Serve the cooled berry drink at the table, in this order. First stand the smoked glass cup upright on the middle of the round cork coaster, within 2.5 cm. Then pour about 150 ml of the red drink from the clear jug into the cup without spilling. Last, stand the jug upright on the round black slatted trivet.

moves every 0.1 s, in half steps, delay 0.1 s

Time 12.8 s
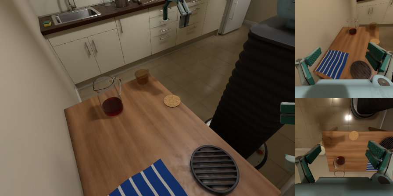C546 R527559424500600500552500415120e568470454 L554559281421541546557523579120e641560290

hold
R500504500 L500504500
R500512500e500514500 L500514500e500514500
R500526500e501528502 L500526500e500528500
R500540500e501542502 L500540500e500542500
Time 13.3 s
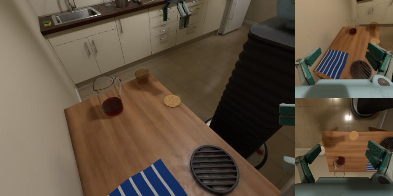C546 R527563424500600500552500415120e568473454 L554563281421542546557523579120e641563291

R500548500e498546501 L500548500e500546500
R500556500e496550500 L500556500e503550501
R500550500e498548501 L500550500e501548502
R500544500e500546500 L500544500e500546500
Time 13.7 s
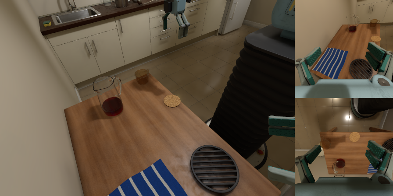C546 R527574424500600500552500415120e567483454 L554574281421541546557523579120e642573291

R502540499e503544501 L500540500e500544500
R502546499e500546500 L503546501e500546500
R500546500e500546500 L503546501e500546500
R501544502e500546500 L500544500e500544500
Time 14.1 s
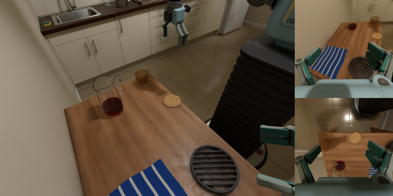C546 R527583424500600500552500415120e567492454 L555583281421542546557523579120e642582291

R500540500e501542502 L500540500e498542501
R500542500e500542500 L500542500e500542500
R500544500e500544500 L500542500e500542500
R500542500e501542502 L500542500e500542500
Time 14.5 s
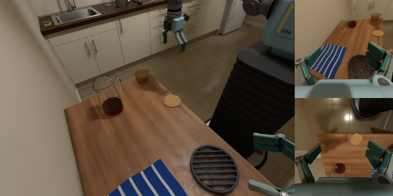C546 R527592424500600500552500415120e567501454 L554592281421541546557523579120e642591291

R500540500e501542502 L500540500e500542500
R500534500e503540501 L500536500e499540498
R500524500e507532501 L500524500e497534497
hold
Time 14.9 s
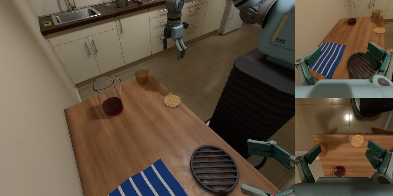C546 R527598424500600500552500415120e568509454 L554598281421542545557523579120e641599291

R503504501
hold
hold
hold
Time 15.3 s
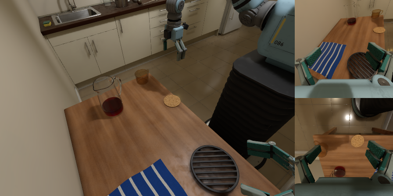C546 R527598424500600500552500415120e568509455 L554598281421542546557523579120e641599290

hold
R497500503
R489496511499500503500
R478490525497500508500
R465486541495502513500
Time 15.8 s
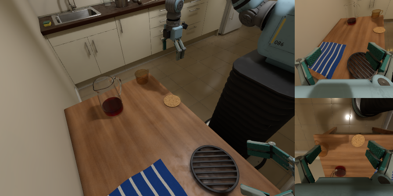C546 R524597427497600498552500415120e569510458 L554598281421541546557523579120e641599290

R456486556494504518500 L501500502
R447488570494506522500
R440494580493508525500
R437504588494512527500
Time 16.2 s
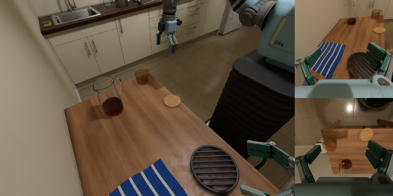C546 R513595442482598492548501412120e572521476 L554598281421541546558523579120e641599290

R435516593497516528500
R436532590497520528500
R439548580498522525500
R441564566499526522500e504646531
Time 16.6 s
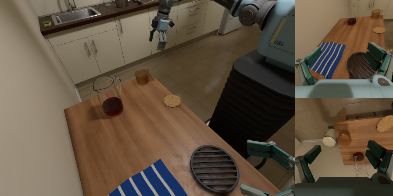C546 R500602459464593490536504407120e575545490 L554598281421541546557523579120e641599290

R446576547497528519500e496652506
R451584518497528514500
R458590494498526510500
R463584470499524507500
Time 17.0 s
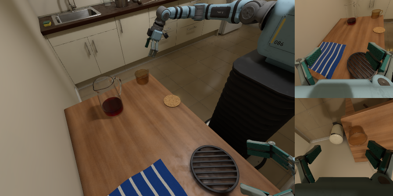C546 R491619463456590493518501402120e573575487 L554598281421542545557523579120e641599290

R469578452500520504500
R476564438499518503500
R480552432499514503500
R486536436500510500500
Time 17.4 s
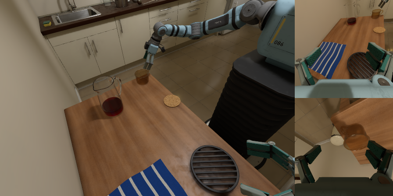C546 R486632450456590497507500400120e568594472 L554598281421542545557523579120e641599290

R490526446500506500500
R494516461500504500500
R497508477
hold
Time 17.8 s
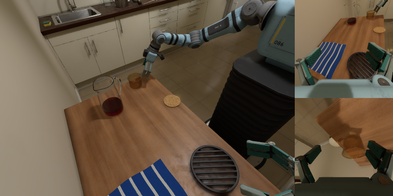C546 R485635443456590498505500400120e566599463 L554598281421542545557523579120e641599290

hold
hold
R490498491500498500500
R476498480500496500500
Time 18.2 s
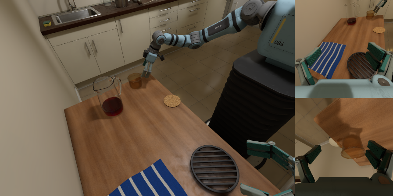C546 R484635442456590498506500400120e565599461 L554598281421542545557523579120e641599290

R461498469501494502500
R452498459499492503500
R456496462499492503500
R469496472501494502500
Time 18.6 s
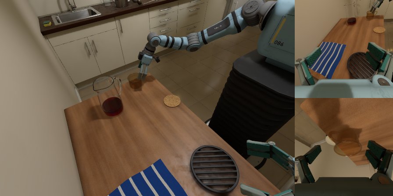C546 R475635435456590495511499401120e559597450 L554598281421542545557523579120e641600290

R485496485
hold
R500500500
hold
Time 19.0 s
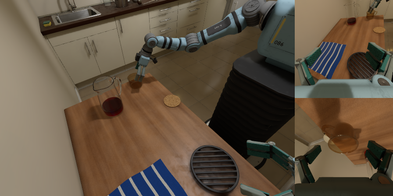C546 R474635434456590495511500401120e557596447 L554598281421542546557523579120e641599290

R498502501
R494512501
R485526500
R478540499
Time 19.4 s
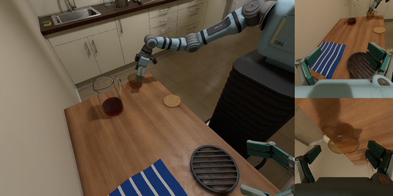C546 R472638434456590495511500401120e557595446 L554598281421542545557523579120e641599290

R475546498
R479542496
R484530498
R488520498
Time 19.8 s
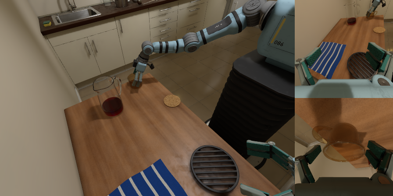C546 R468647434456590495511500401120e553591440 L554598281421542545557523579120e641600290

R491514499
hold
R497502499
hold
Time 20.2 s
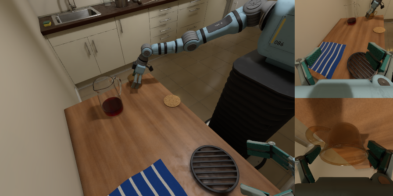C546 R467648434456590495511500401120e552589438 L554598281421542545557523579120e641599290

R500500500501500502460
R502500499501500502460
R500500500500500500460
R500500500498500501460
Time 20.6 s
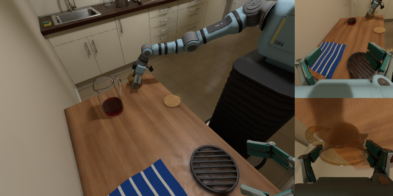C546 R467648434455589495511500401092e553590438 L554598281421542546557523579120e641599290

hold
R500498500500500500500
hold
L502500499
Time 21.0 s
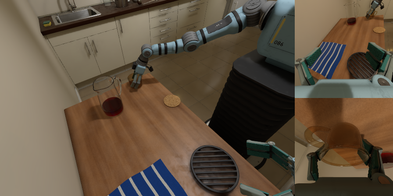C546 R467648434455589495511500401090e552590438 L554598281421542546557523579120e641599290

hold
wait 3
R502494499
hold
hold
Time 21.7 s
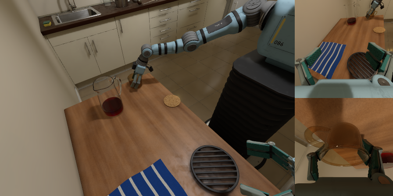C546 R467648433455589495511500401090e553590438 L554598281421542546557523579120e641599290

hold
R500486500
R500474500
R503468501
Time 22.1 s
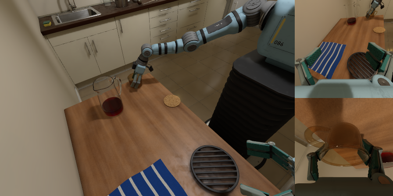C546 R467646433455589495511500401090e553590439 L554598281421542546557523579120e641599290

R503470501
R503480501
hold
hold
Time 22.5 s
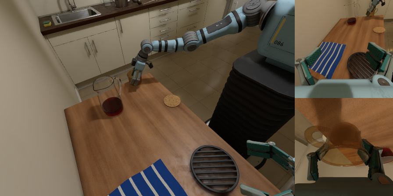C546 R467642434455589495511500401090e553590440 L554598281421542546557523579120e641599290

R500498500
hold
R502496499
R508496492500496500500
R515496485500492500500
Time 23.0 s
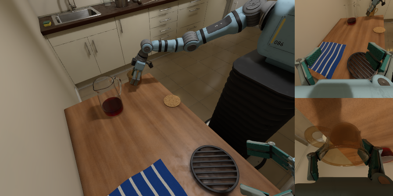C546 R468641433455589495512500401090e553591440 L554598281421542546557523579120e641599290

R532494467500486500500
R550494453500480500500
R567492439499474498500
R582492432498470496500
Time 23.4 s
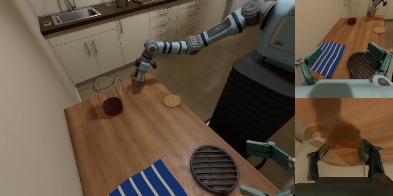C546 R477640424455589490524501403090e560601444 L554598281421542546558523579120e641599290

R588492430498468496500
R588492432498470496500
R591492433498470496500
R594494434498470496500
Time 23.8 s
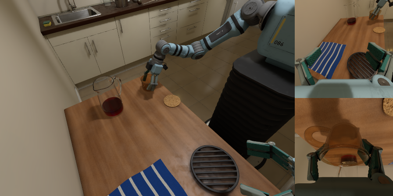C546 R497638409458589480546502411090e568610447 L554598281421542546558523579120e641599290

R593496437498470496500
R595498438498470496500
R591506444498472496500
R587514448498474496500
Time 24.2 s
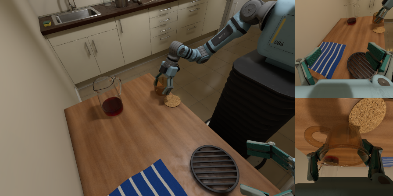C546 R514638398463589473560501420090e577617445 L554598281421542546557523579120e641599290

R563524460498480496500
R539530475500486496500
R521530487
R511524495
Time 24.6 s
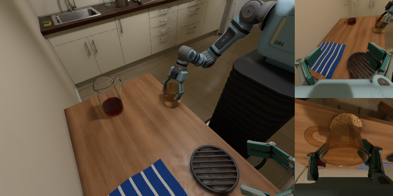C546 R523643392468589469569500427090e583622441 L554598281421542546557523579120e641599290

R504518500
R503512501
R503508501
R500502500
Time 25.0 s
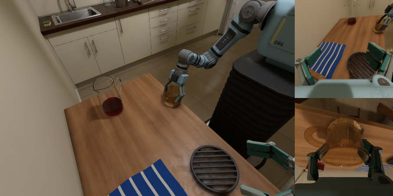C546 R524647392468590469569500427090e585623442 L554598281421542546557523579120e641599290

hold
hold
R502498499499500503526
hold
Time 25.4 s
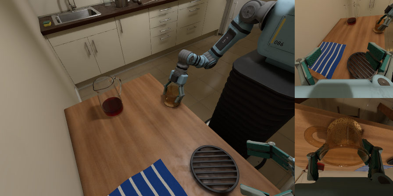C546 R523647392467589469569500427090e585623442 L554598281421542546557523579120e641599290

R503498501500500500500
hold
hold
hold
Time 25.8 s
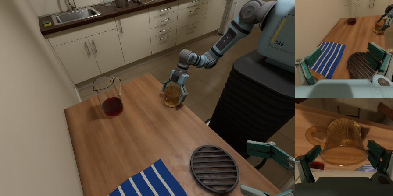C546 R524647392467589469569500427119e585623442 L554598281421542546557523579120e641599290

hold
R500498500
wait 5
R501500502
hold
hold
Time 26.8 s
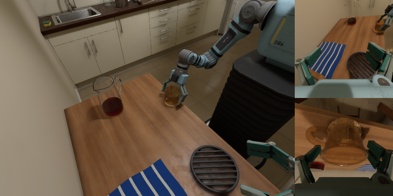C546 R524646392467589469569500427119e585623442 L554598281421542546557523579120e641599290

R500500500
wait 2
R503490503
R507476506
R511450511
R513432516501498502500
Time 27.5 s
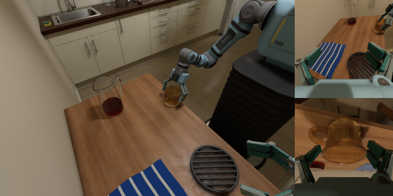C546 R525641394467589469568500427119e584622444 L554598281421542546557523579120e641599290

R507424521506490508500
R496430521510484518500
R487446521514480522500
R483460520515478526500
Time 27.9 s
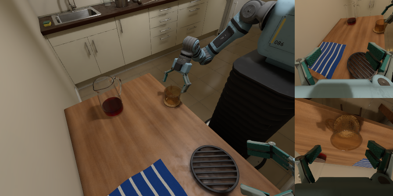C546 R525628397461587470573510433119e578617448 L554598281421541546557523579120e641599290

R480472519516478528500
R477476518516480528500
R477478518519482529500
R476478519519482529460
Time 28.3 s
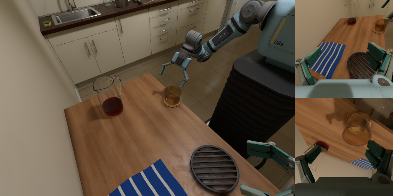C546 R521622401449582473579531447119e578616452 L554598281421541546557523579120e641599290

R476480519519482529460
R477484516519484529460
R477486516519484529460
R476486515520484531460
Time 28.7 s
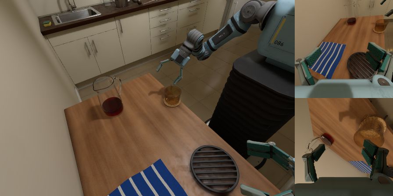C546 R516619405437574477576553463084e579616456 L554598281421542546557523579120e641599290

R474488515520484531474
R476490515520484531500
R476492515520484531500
R477494516521486530500
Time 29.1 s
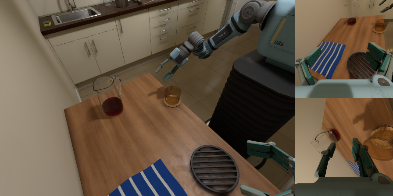C546 R510616408423560478564575483048e583616461 L554598281421541546557523579120e641599290

R476496515521486530500
R478496514521486530500
R478498514521486530500
R478498514519488529500
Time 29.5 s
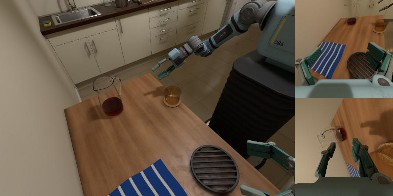C546 R505615411414547478548588502048e587615466 L554598281421541546557523579120e641599290

R477498512519488529500
R478500514521486530500
R479500513523486529500
R479500513523486529500
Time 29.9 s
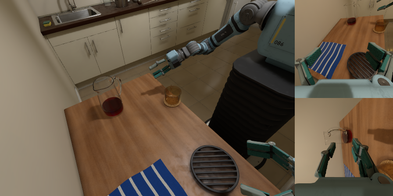C546 R501615414409534476531594517048e591614471 L554598281421541546557523579120e641599290

R479500511523486529500
R479502511523486527500
R481504512523488527500
R481502512523488527500
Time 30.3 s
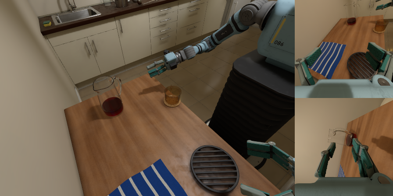C546 R496615416406520471509593535048e593613475 L554598281421542546557523579120e641599290

R481502510524486527500
R481502510526486526500
R481502510525486524500
R481502510527486523500
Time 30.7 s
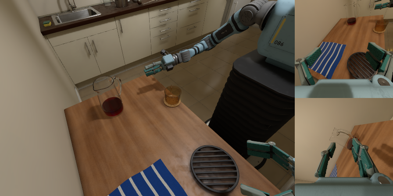C546 R492616418407508464487585551048e592611476 L554598281421542546557523579120e641599290

R480502509529486522500
R481504506530488520500
R481504506530488520500
R479502507531488517500
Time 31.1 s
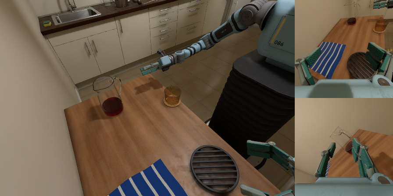C546 R488616419410502456469570565048e590610476 L554598281421542545557523579120e641599290

R478504505532488515500
R476502506534490514500
R478502505534492514500
R477502503536492513500
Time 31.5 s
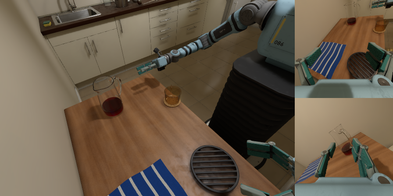C546 R482617420415503448455546577048e586608475 L554598281421542545557523579120e641599290

R476504499537492510500
R474506500537494506500
R471506499537496506500
R469504498538498508500
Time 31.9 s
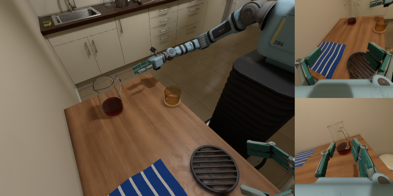C546 R478617419417511445449524583048e581607472 L554598281421542545557523579120e641600290

R459506489537498506500
R449510483532500504500
R442512475520500502500
R444512471
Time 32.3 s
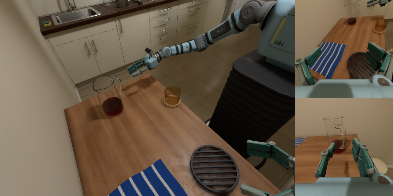C546 R469619417417520448447501585048e573608462 L554598281421542545557523579120e641600290

R461510475
R476506484
hold
R497500499
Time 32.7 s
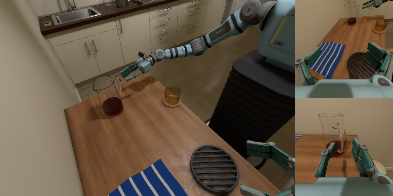C546 R461620412417520448447500585048e568607454 L554598281421542545557523579120e641600290

R500500500
hold
R499500498
R490500491
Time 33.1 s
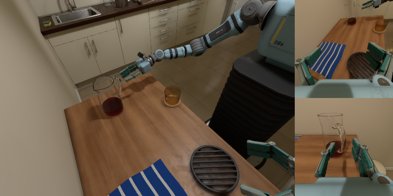C546 R461621412417521448447500585048e568607453 L554598281421542546557523579120e641599290

R479502485
R467506479500502500500
R462508477
R466508482502502499500
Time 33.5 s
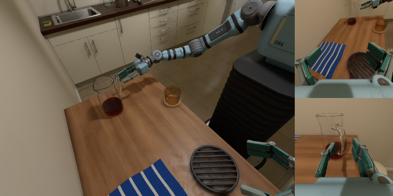C546 R455622408417520448447500585048e563604445 L554598281421542545557523579120e641600290

R474506485
R482504488
R488504492
hold
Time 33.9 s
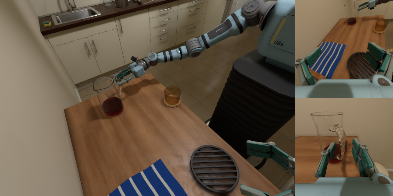C546 R451623406417521449448500585048e558599440 L554598281421542545557523579120e641600290

hold
R500500500
R500500500500500500460
R500500500500500500460
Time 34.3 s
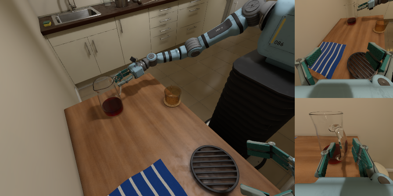C546 R451623405417521449448500585046e558599439 L554598281421542546557523579120e641599290

R500500500500500500460
R500498500500500500467
hold
hold
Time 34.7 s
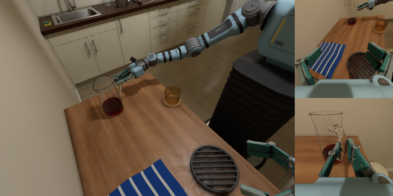C546 R451623405417521449448500585019e558599439 L554598281421542546557523579120e641599290

hold
hold
R507500510500498500500
R513500521500496500500
R523500534500494500500
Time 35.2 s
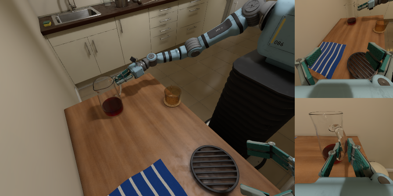C546 R452623407417521448447500585019e559600441 L554598281421542546557522579120e641599290

R532498545500492500500
R540498553500488500500
R541500556500488500500
R541500556500488500500
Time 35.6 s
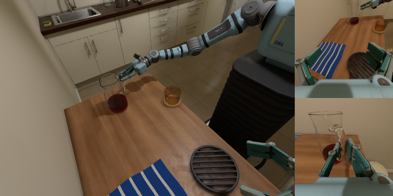C546 R459623416421520442441500581020e564603453 L554598281421542546558522579120e641599290

R542500558502488499500
R543500560502488499500
R541500561502486499500
R540500559502486499500
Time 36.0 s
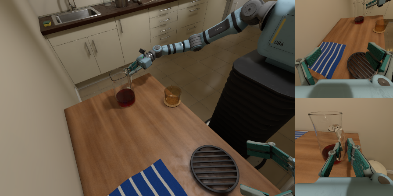C546 R467623426425520437435500576019e570602466 L554598281421541546558522579120e641599290

R539500557502488499500
R537500552502490499500
R535500546502490499500
R526500537502492499500
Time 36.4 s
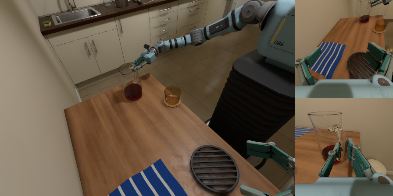C546 R475623439431520430429500570019e573598475 L554598281421541546558523579120e641599290

R517500525500494500500
R510500513
hold
hold
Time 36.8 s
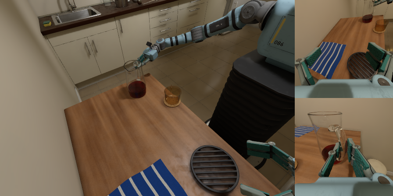C546 R477623442433520428427500568019e574597477 L554598281421542546557523579120e641599290

hold
R501500502500498500526
hold
R503500501
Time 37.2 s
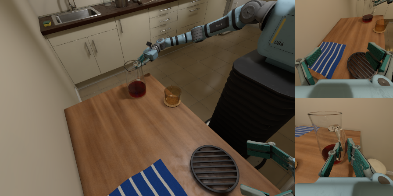C546 R477623442434520428427500568029e574597476 L554598281421542546557523579120e641599290

hold
hold
R501498502
hold
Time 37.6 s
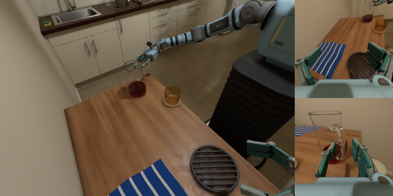C546 R478623442434520428426500568045e574597476 L554598281421542546557523579120e641599290

hold
hold
R508496509
R519494520
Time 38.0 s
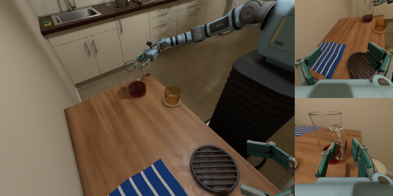C546 R478622443434520428426500568045e574596477 L554598281421542545557523579120e641599290

R531490532
R538488538500502500500
R533490532501506497500
R523500514502510495540
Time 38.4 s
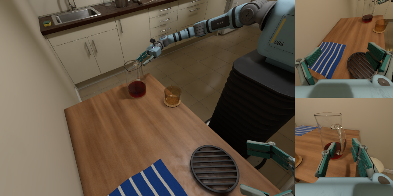C546 R485620450431522431429500570045e581589487 L554598281421541546558523579120e641599290

R511512489502518490540
R503520472503524488540
R502522464503528488540
R506522463506530489540
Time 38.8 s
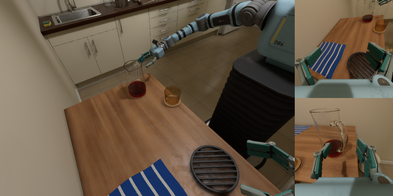C546 R486625444422529445443503582101e584585492 L554598281421542545557523579120e641599290

R509514466506530493526
R514504466505532496500
R519498468503532497500
R523496468502532499500
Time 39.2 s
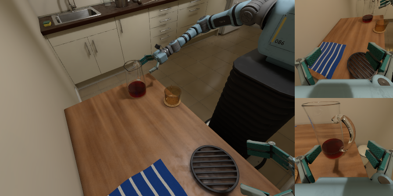C546 R489626438412533465464502593119e587590490 L554598281421542546557523579120e641599291

R526490463502532499500
R528484458502534499500
R530478448502534499500
R531470439500534500500
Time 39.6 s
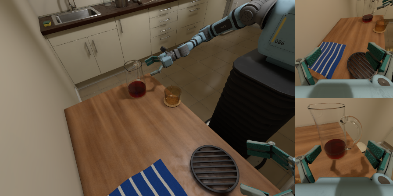C546 R495622429407534488487500599119e591606480 L554598281421542545557523579120e641599291

R526466434501532497500
R521466432500532496500
R505474441500526496500
R488484455500520496500
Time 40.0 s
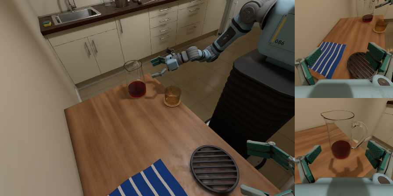C546 R498616416407537508508500600119e592624449 L554598281421542545557523579120e641599291

R465502478
R448516496500504500500
R452520505
R466514506498500501500
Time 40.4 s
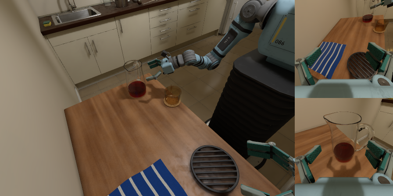C546 R490618415408538511512499599119e587623439 L554598281421542545557523579120e641599291

R484506503
hold
hold
hold
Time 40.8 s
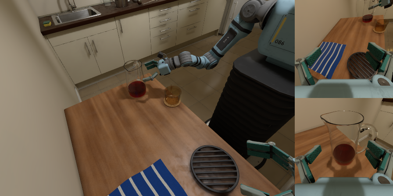C546 R488619415408537511512500599119e586623440 L554598281421541546557523579120e641599291

R486506502
R469512504
R450520506
R440524508
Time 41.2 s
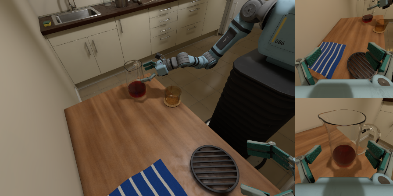C546 R482622416408537511512500599119e583621439 L554598281421542545557523579120e641599291

R444522506
R458516505
R469512504
R480508504
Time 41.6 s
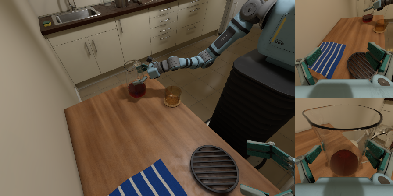C546 R472626417408537511512500599119e577618437 L554598281421542545557523579120e641599291

R488504503
hold
hold
R500498500500500500460
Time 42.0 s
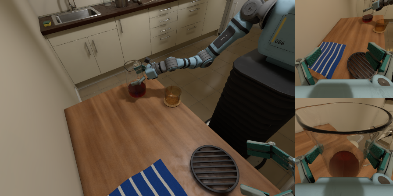C546 R471626417408537511511500599119e577617437 L554598281421542546557523579120e641599291

R500498500500500500460
R500500500500500500460
R502502499500500500464
hold
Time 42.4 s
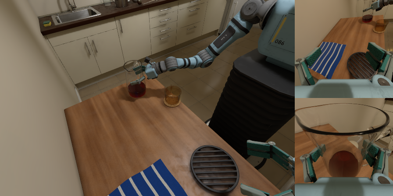C546 R471626417408537511512500599108e576617437 L554598281421542546557523579120e641599291

hold
R500496500 L500496500
R500484500e500482500 L500482500e500482500
R502464499e500464500 L500464500e500464500
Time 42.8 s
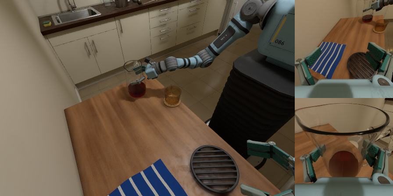C546 R471625417408538511512500599107e577617437 L554596281421542546557522579120e641598291

R502444499e498450501 L502450499e500452500
R504438500e496452502 L506452499e500454500
R506438499e498454501 L508456499e500458500
R506454498e501462502 L506468499e503466501
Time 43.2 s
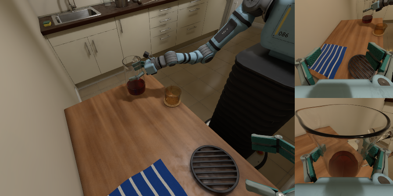C546 R471615417408538511512500599107e576607437 L554586281421542545557523579120e641588290

hold
hold
hold
hold
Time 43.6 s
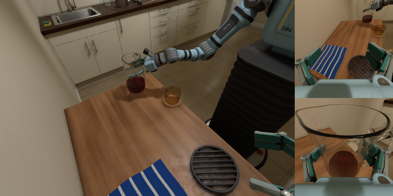C546 R470614417408538510511500599107e577605437 L554586281421542546557522579120e642586291

hold
R510490504501496502500
R517492510500490500500 L504496500
R525496518500484500500
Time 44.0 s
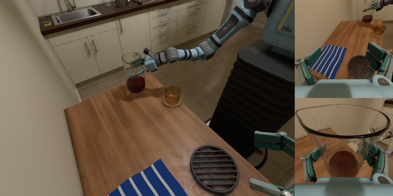C546 R472614418408538507508501600107e578605441 L554586281421542546557522579120e641586291

R532496523501480502500
R543496530503472501500
R553496534503466501500
R558498534503464501500
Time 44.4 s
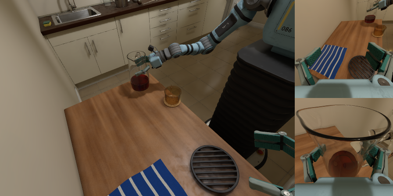C546 R481615424408537486486501599106e583603460 L554586281421542546558522579120e641586291

R558498534503462501500
R555496531504464500500
R553496527507464501500
R546496522510466502500
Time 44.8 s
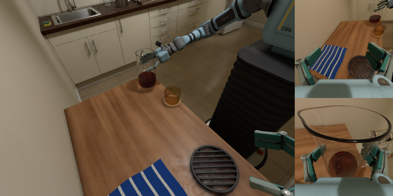C546 R491615430415536463460499591106e589586485 L554585282421542546558522579120e641586291

R540496513512466503500
R534496507515466505500
R527496502517466508500
R521498498517466510500
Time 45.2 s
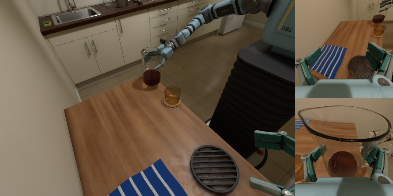C546 R497616431423537448441491580106e587571493 L554585281421542546557523579120e641586291

R517498495517468510500
R512496493518472512500
R510496487520472516500
R502498480521474519500
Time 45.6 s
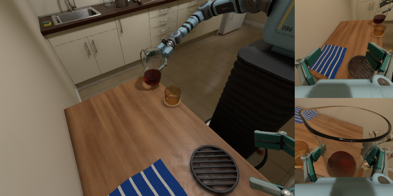C546 R499616429434538435425474560106e586570493 L554585282421542546557523579120e642586291

R498500475522476521500
R494500470521478524500
R490500467519480524500
R487500464520484526500
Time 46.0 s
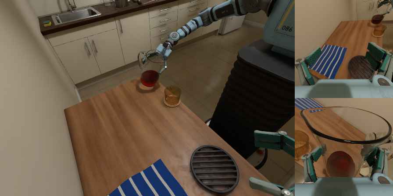C546 R497618423440538430422454542105e586580488 L554585281421542545557523579120e642586291

R485500459519486529500
R484500457518488532500
R485500459518490532500
R488502462520492533500
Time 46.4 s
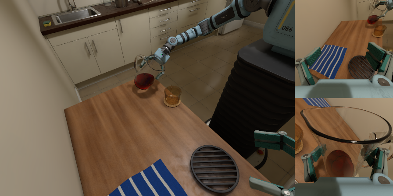C546 R494620415439535429429436530105e585591478 L554586281421542545557523579120e642586291

R496504465519494533500
R506506473519496533500
R515506485517498530500
R518504492513500525500
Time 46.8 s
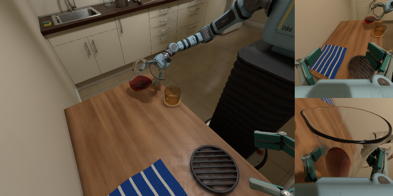C546 R494624409433530432446418517105e587597472 L554586281421542546557522579120e642586291

R515502494511500521500
R511500495509498516500
R507496497506498508500
R506494499502500506500
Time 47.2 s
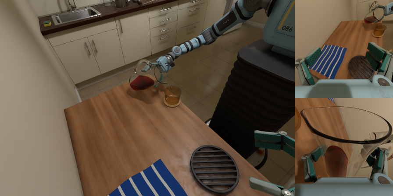C546 R495625408431527433452413514105e589599472 L554585281421542546557523579120e642586291

hold
hold
hold
R504492498505498507500
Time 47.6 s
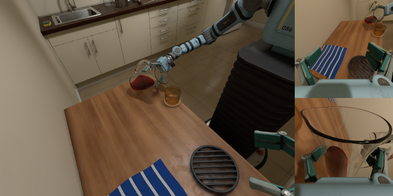C546 R495625408431527433452413514105e590599472 L554585281421542546557523579120e642586291

R505492496507498510500
R508494494510498513500
R511494495512498517500
R513492495512498519500
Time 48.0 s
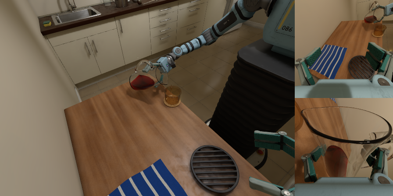C546 R496625408430526433458410509105e591600471 L554586281421542546557522579120e642586291

R512490493513498521500
R513486495514498522500
R511482495514498522500
R509482496512498519500
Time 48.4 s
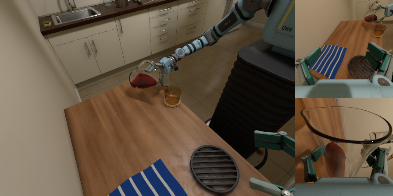C546 R498623406427522435472404499105e593601471 L554586281421542546557522579120e642586291

R507480495510500518500
R507482497510500518500
R509484496507500517500
R507484497505498513500
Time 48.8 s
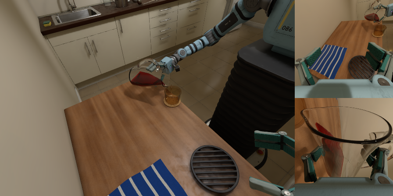C546 R499621406425518436481402495105e594601471 L554586281421542546557523579120e642586291

R506484498507500512500
R506484498507500512500
R507486497505500511500
R507488497504498509500
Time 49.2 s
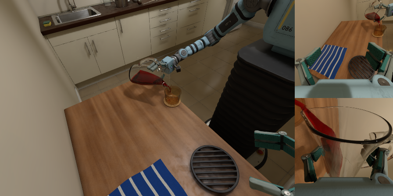C546 R500620405425516436486401492105e595602472 L554586281421542546557523579120e642586291

R506488499506500508500
hold
R504490500503500507500
hold
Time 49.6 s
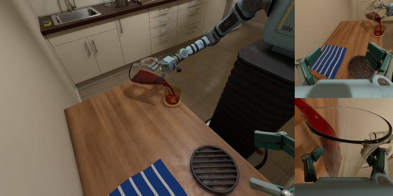C546 R500619405424515436488401491105e595602472 L554585281421542546557523579120e642586291

hold
R504494498
R504492498502500506500
hold
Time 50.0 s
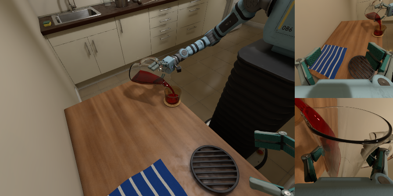C546 R500619405424514436490401490105e595602472 L554586281421542546557523579120e642586291

hold
hold
hold
hold
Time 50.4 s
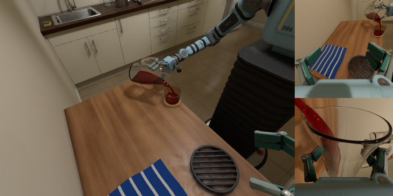C546 R500619405424514436489401490105e595602472 L554585281421542546557523579120e642586291

hold
R504494498502500506500
hold
hold
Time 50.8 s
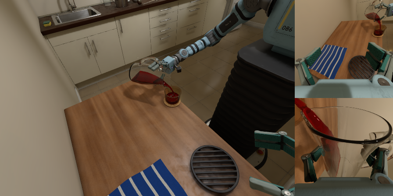C546 R500619405424514436490401490105e596602471 L554585281421542546557523579120e642586291

hold
R504492500
hold
hold
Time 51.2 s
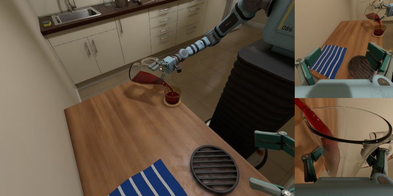C546 R500619405424514436490401490105e596602472 L554585281421542546557523579120e642586291

hold
hold
hold
hold
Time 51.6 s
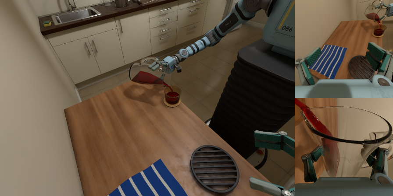C546 R500619405424514436490401490105e596602472 L554585281421542546557523579120e642586291

hold
hold
hold
hold
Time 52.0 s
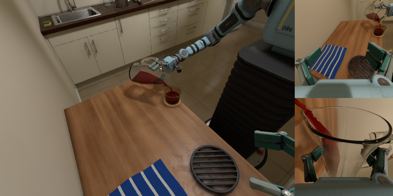C546 R500619405424514436490401490105e596602472 L554585281421542546557523579120e642586291

R501496502500500500500
R499500503498500494500
R497506503495500489500
R497510503491500484500
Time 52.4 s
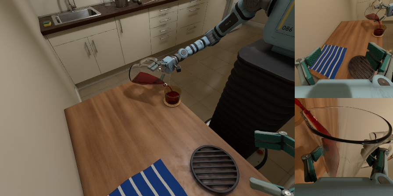C546 R499621406426518435482402494105e595601472 L554585281421542545557523579120e642586291

R495512504488500481500
R493512505487502479500
R494508507489502479500
R494500507490502482500
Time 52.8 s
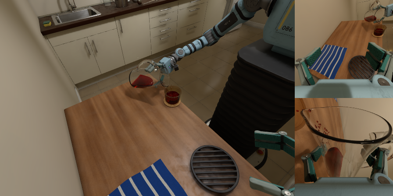C546 R497624407430525433463407505105e592600471 L554586281421542545557523579120e642586291

R494492507493500490500
R497488503498500494500
R499490503
hold
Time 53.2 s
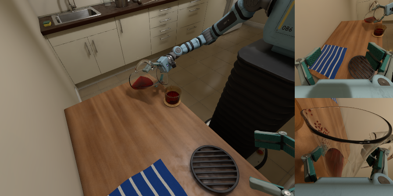C546 R496624408431527433457410507105e590599472 L554585281421542545557523579120e642586291

hold
R504494500
hold
hold
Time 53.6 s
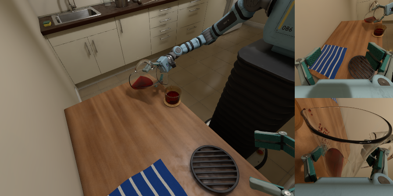C546 R496624408431527433457410507105e590599472 L554585281421542546557523579120e642586291

R503492501499500503500 L504494500
R501490502498502501500 L505490502
R497488503495502498500 L508484503
R495484504491502493500 L509478505
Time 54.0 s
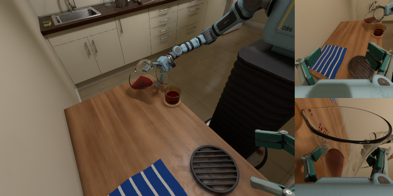C546 R495623408431527432455411511105e589599472 L554584282421542545557523579120e642586291

R492480506487502486500 L509470507
R489478505487500479500 L510464509
R492472491486496478500 L513460510
R498468475486494478500 L513460510
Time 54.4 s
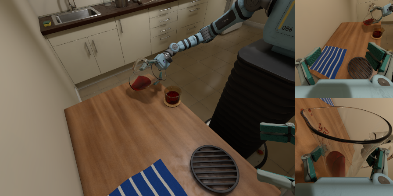C546 R493620407439532428438425520105e585596472 L556576284421542545557523579120e642584290

R508468453488490477500 L513460510
R518468436487486475500 L513460510
R528470423487484475500 L514460507
R534470416488484477500 L512464508
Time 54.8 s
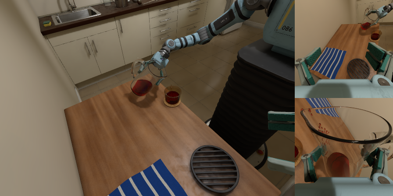C546 R496615394454537419420443520105e579596465 L558568286421542545557523579120e641582288

R540472411490482476500 L510468509
R545474407490480476500 L510472509
R550476403490478476500 L509480505
R552476402490478476500 L505486502
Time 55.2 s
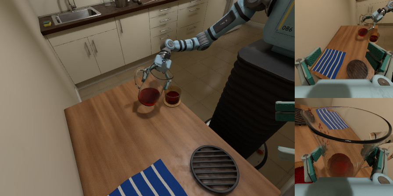C546 R504612377471539412409460512105e575600452 L559564287421542545557523579120e641580287

R556478402494478475500 L504492500
R559480403495478478500
R559480403497478482500
R563480402497478482500
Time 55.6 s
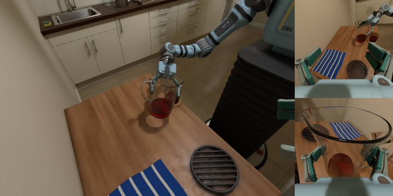C546 R515609356493540408402478498105e572601434 L559563287421542545557522579120e640580287

R562482406497478484500
R563482404497476488500
R564484405499476492500
R565484407499478494500
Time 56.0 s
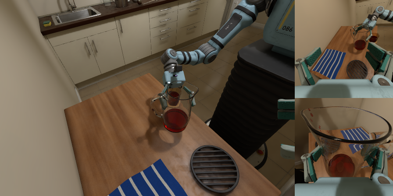C546 R528607334515539409403490480105e572598416 L559563287421542545557522579120e640580287

R568488408498480496500
R569488406497480499500
R568494408498480501500
R566498411500482500500
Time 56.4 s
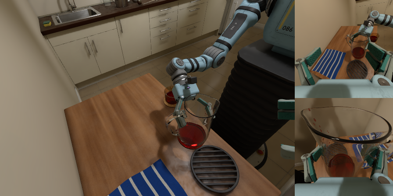C546 R542607315529539412407492466105e575593400 L559563287421542545557523579120e640580287

R565508418500486500500
R558518427501488502500
R545530448501492502500
R530536468
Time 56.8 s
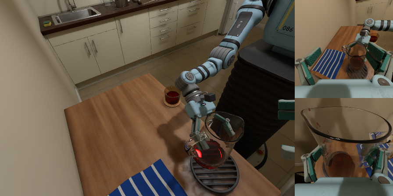C546 R552613301535539415409492458105e577587390 L559563287421542545557522579120e640580287

R514534487501500502500
R507526497
R503518501
R503514501
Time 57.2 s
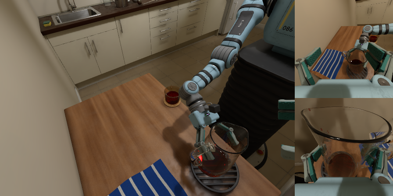C546 R553619300535539415409492458105e577586389 L559563287421542546557522579120e640580287

R503508501
R501504502 L503498503
R501500502e488492498
R501498502500500500500e491496499
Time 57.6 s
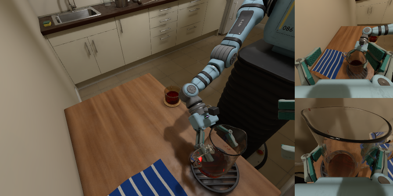C546 R553620300535538415409492459105e576585388 L559563287421542546557523579120e640580287

R501498502e491496499
Re493496499
Re497502499
R501498502e497502499
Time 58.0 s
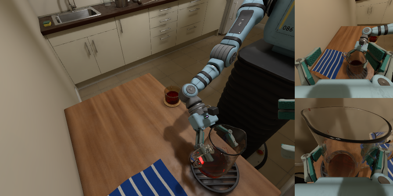C546 R553620300536538415409492458105e576584388 L559563287421542546557522579120e640580287

Re496500500
Re496498500
Re496500500
Re496498500 L503496503
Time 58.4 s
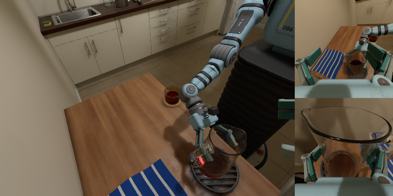C546 R553620300536538415409492459105e576584388 L559563287421542546557523579120e640580287

Re496498500
Re495498498
Re495498498
Re495498498
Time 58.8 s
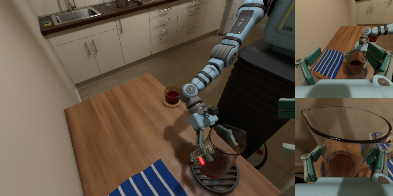C546 R553620300536538415409492459105e576584388 L560563287421542546557523579120e640580287

Re495498498
Re495498498
R501496502502500504500
hold
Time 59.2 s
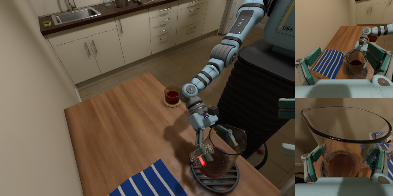C546 R553620300535538415409492459105e576585389 L560563287421542546557523579120e640580287

R501496502502500504500
hold
R501496502502500504500
hold
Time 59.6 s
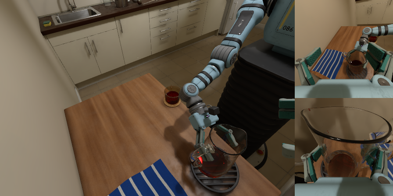C546 R554620300535539415409491459105e577586389 L560563287421542546557522579120e640580287

hold
hold
R500500500499500498513
R500500500498500496500
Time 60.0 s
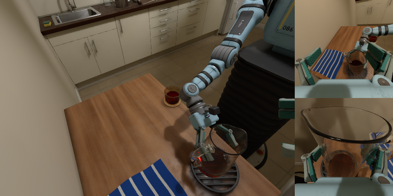C546 R554620300535538415409492459107e577585389 L560563287421542546557523579120e640580287

R498500501498500496500
hold
hold
R499502503
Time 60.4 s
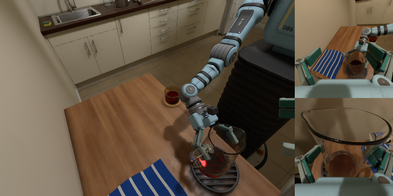C546 R553620300536537414409493459119e576584388 L560563287421542546557523579120e640580287

R497500503
R496496510
R493492518
R488490529
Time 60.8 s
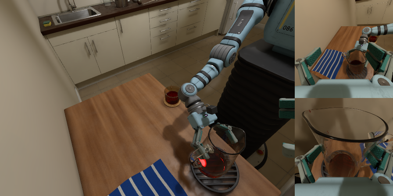C546 R552620302536538415409493459119e576586390 L560563287421541546557523579120e640580287

R484484539
R479476557497498499500
R470468573
R466462584
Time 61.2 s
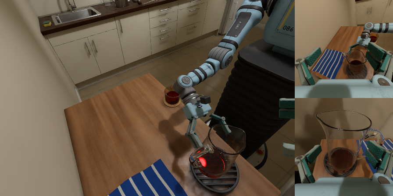C546 R547614315535537414409493459119e576592397 L560563287421541546557523579120e640580287

R467460586
R467462581
R470466573
R479474552
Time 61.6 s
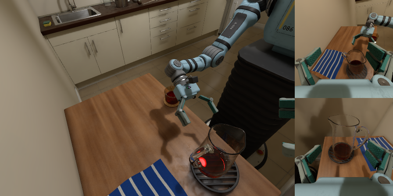C546 R540607331535537414409493459119e572595408 L560563288421541546557523579120e640580287

R486484534 L500500500
R494492516
L500500500
hold
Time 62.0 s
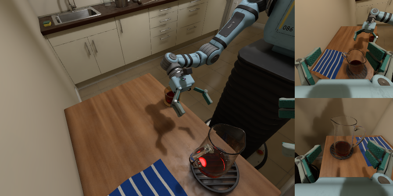C546 R539605334536537414409493458119e570595411 L560563288421542546557523579120e640580287

hold
hold
hold
hold
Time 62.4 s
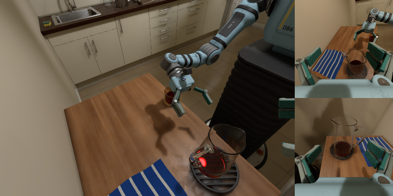C546 R539605334537537414409493458119e570594411 L560563288421542546557523579120e640580287

hold
hold
hold
hold
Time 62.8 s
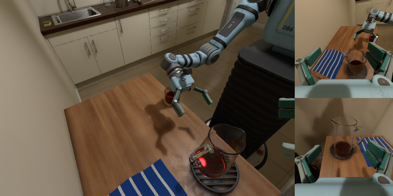C546 R539605334537537414409493458119e570594411 L560563288421542546557523579120e640580287

hold
hold
hold
hold
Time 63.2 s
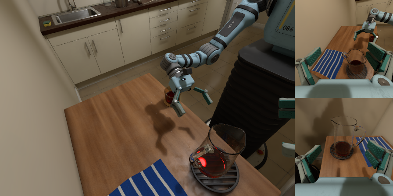C546 R539605334537537414409493458119e570594411 L560563288421542546557523579120e640580287

hold
hold
hold
hold
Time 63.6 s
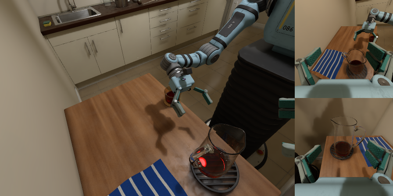C546 R539605334537537414409493458119e570594411 L560563288421542546557523579120e640580287

done
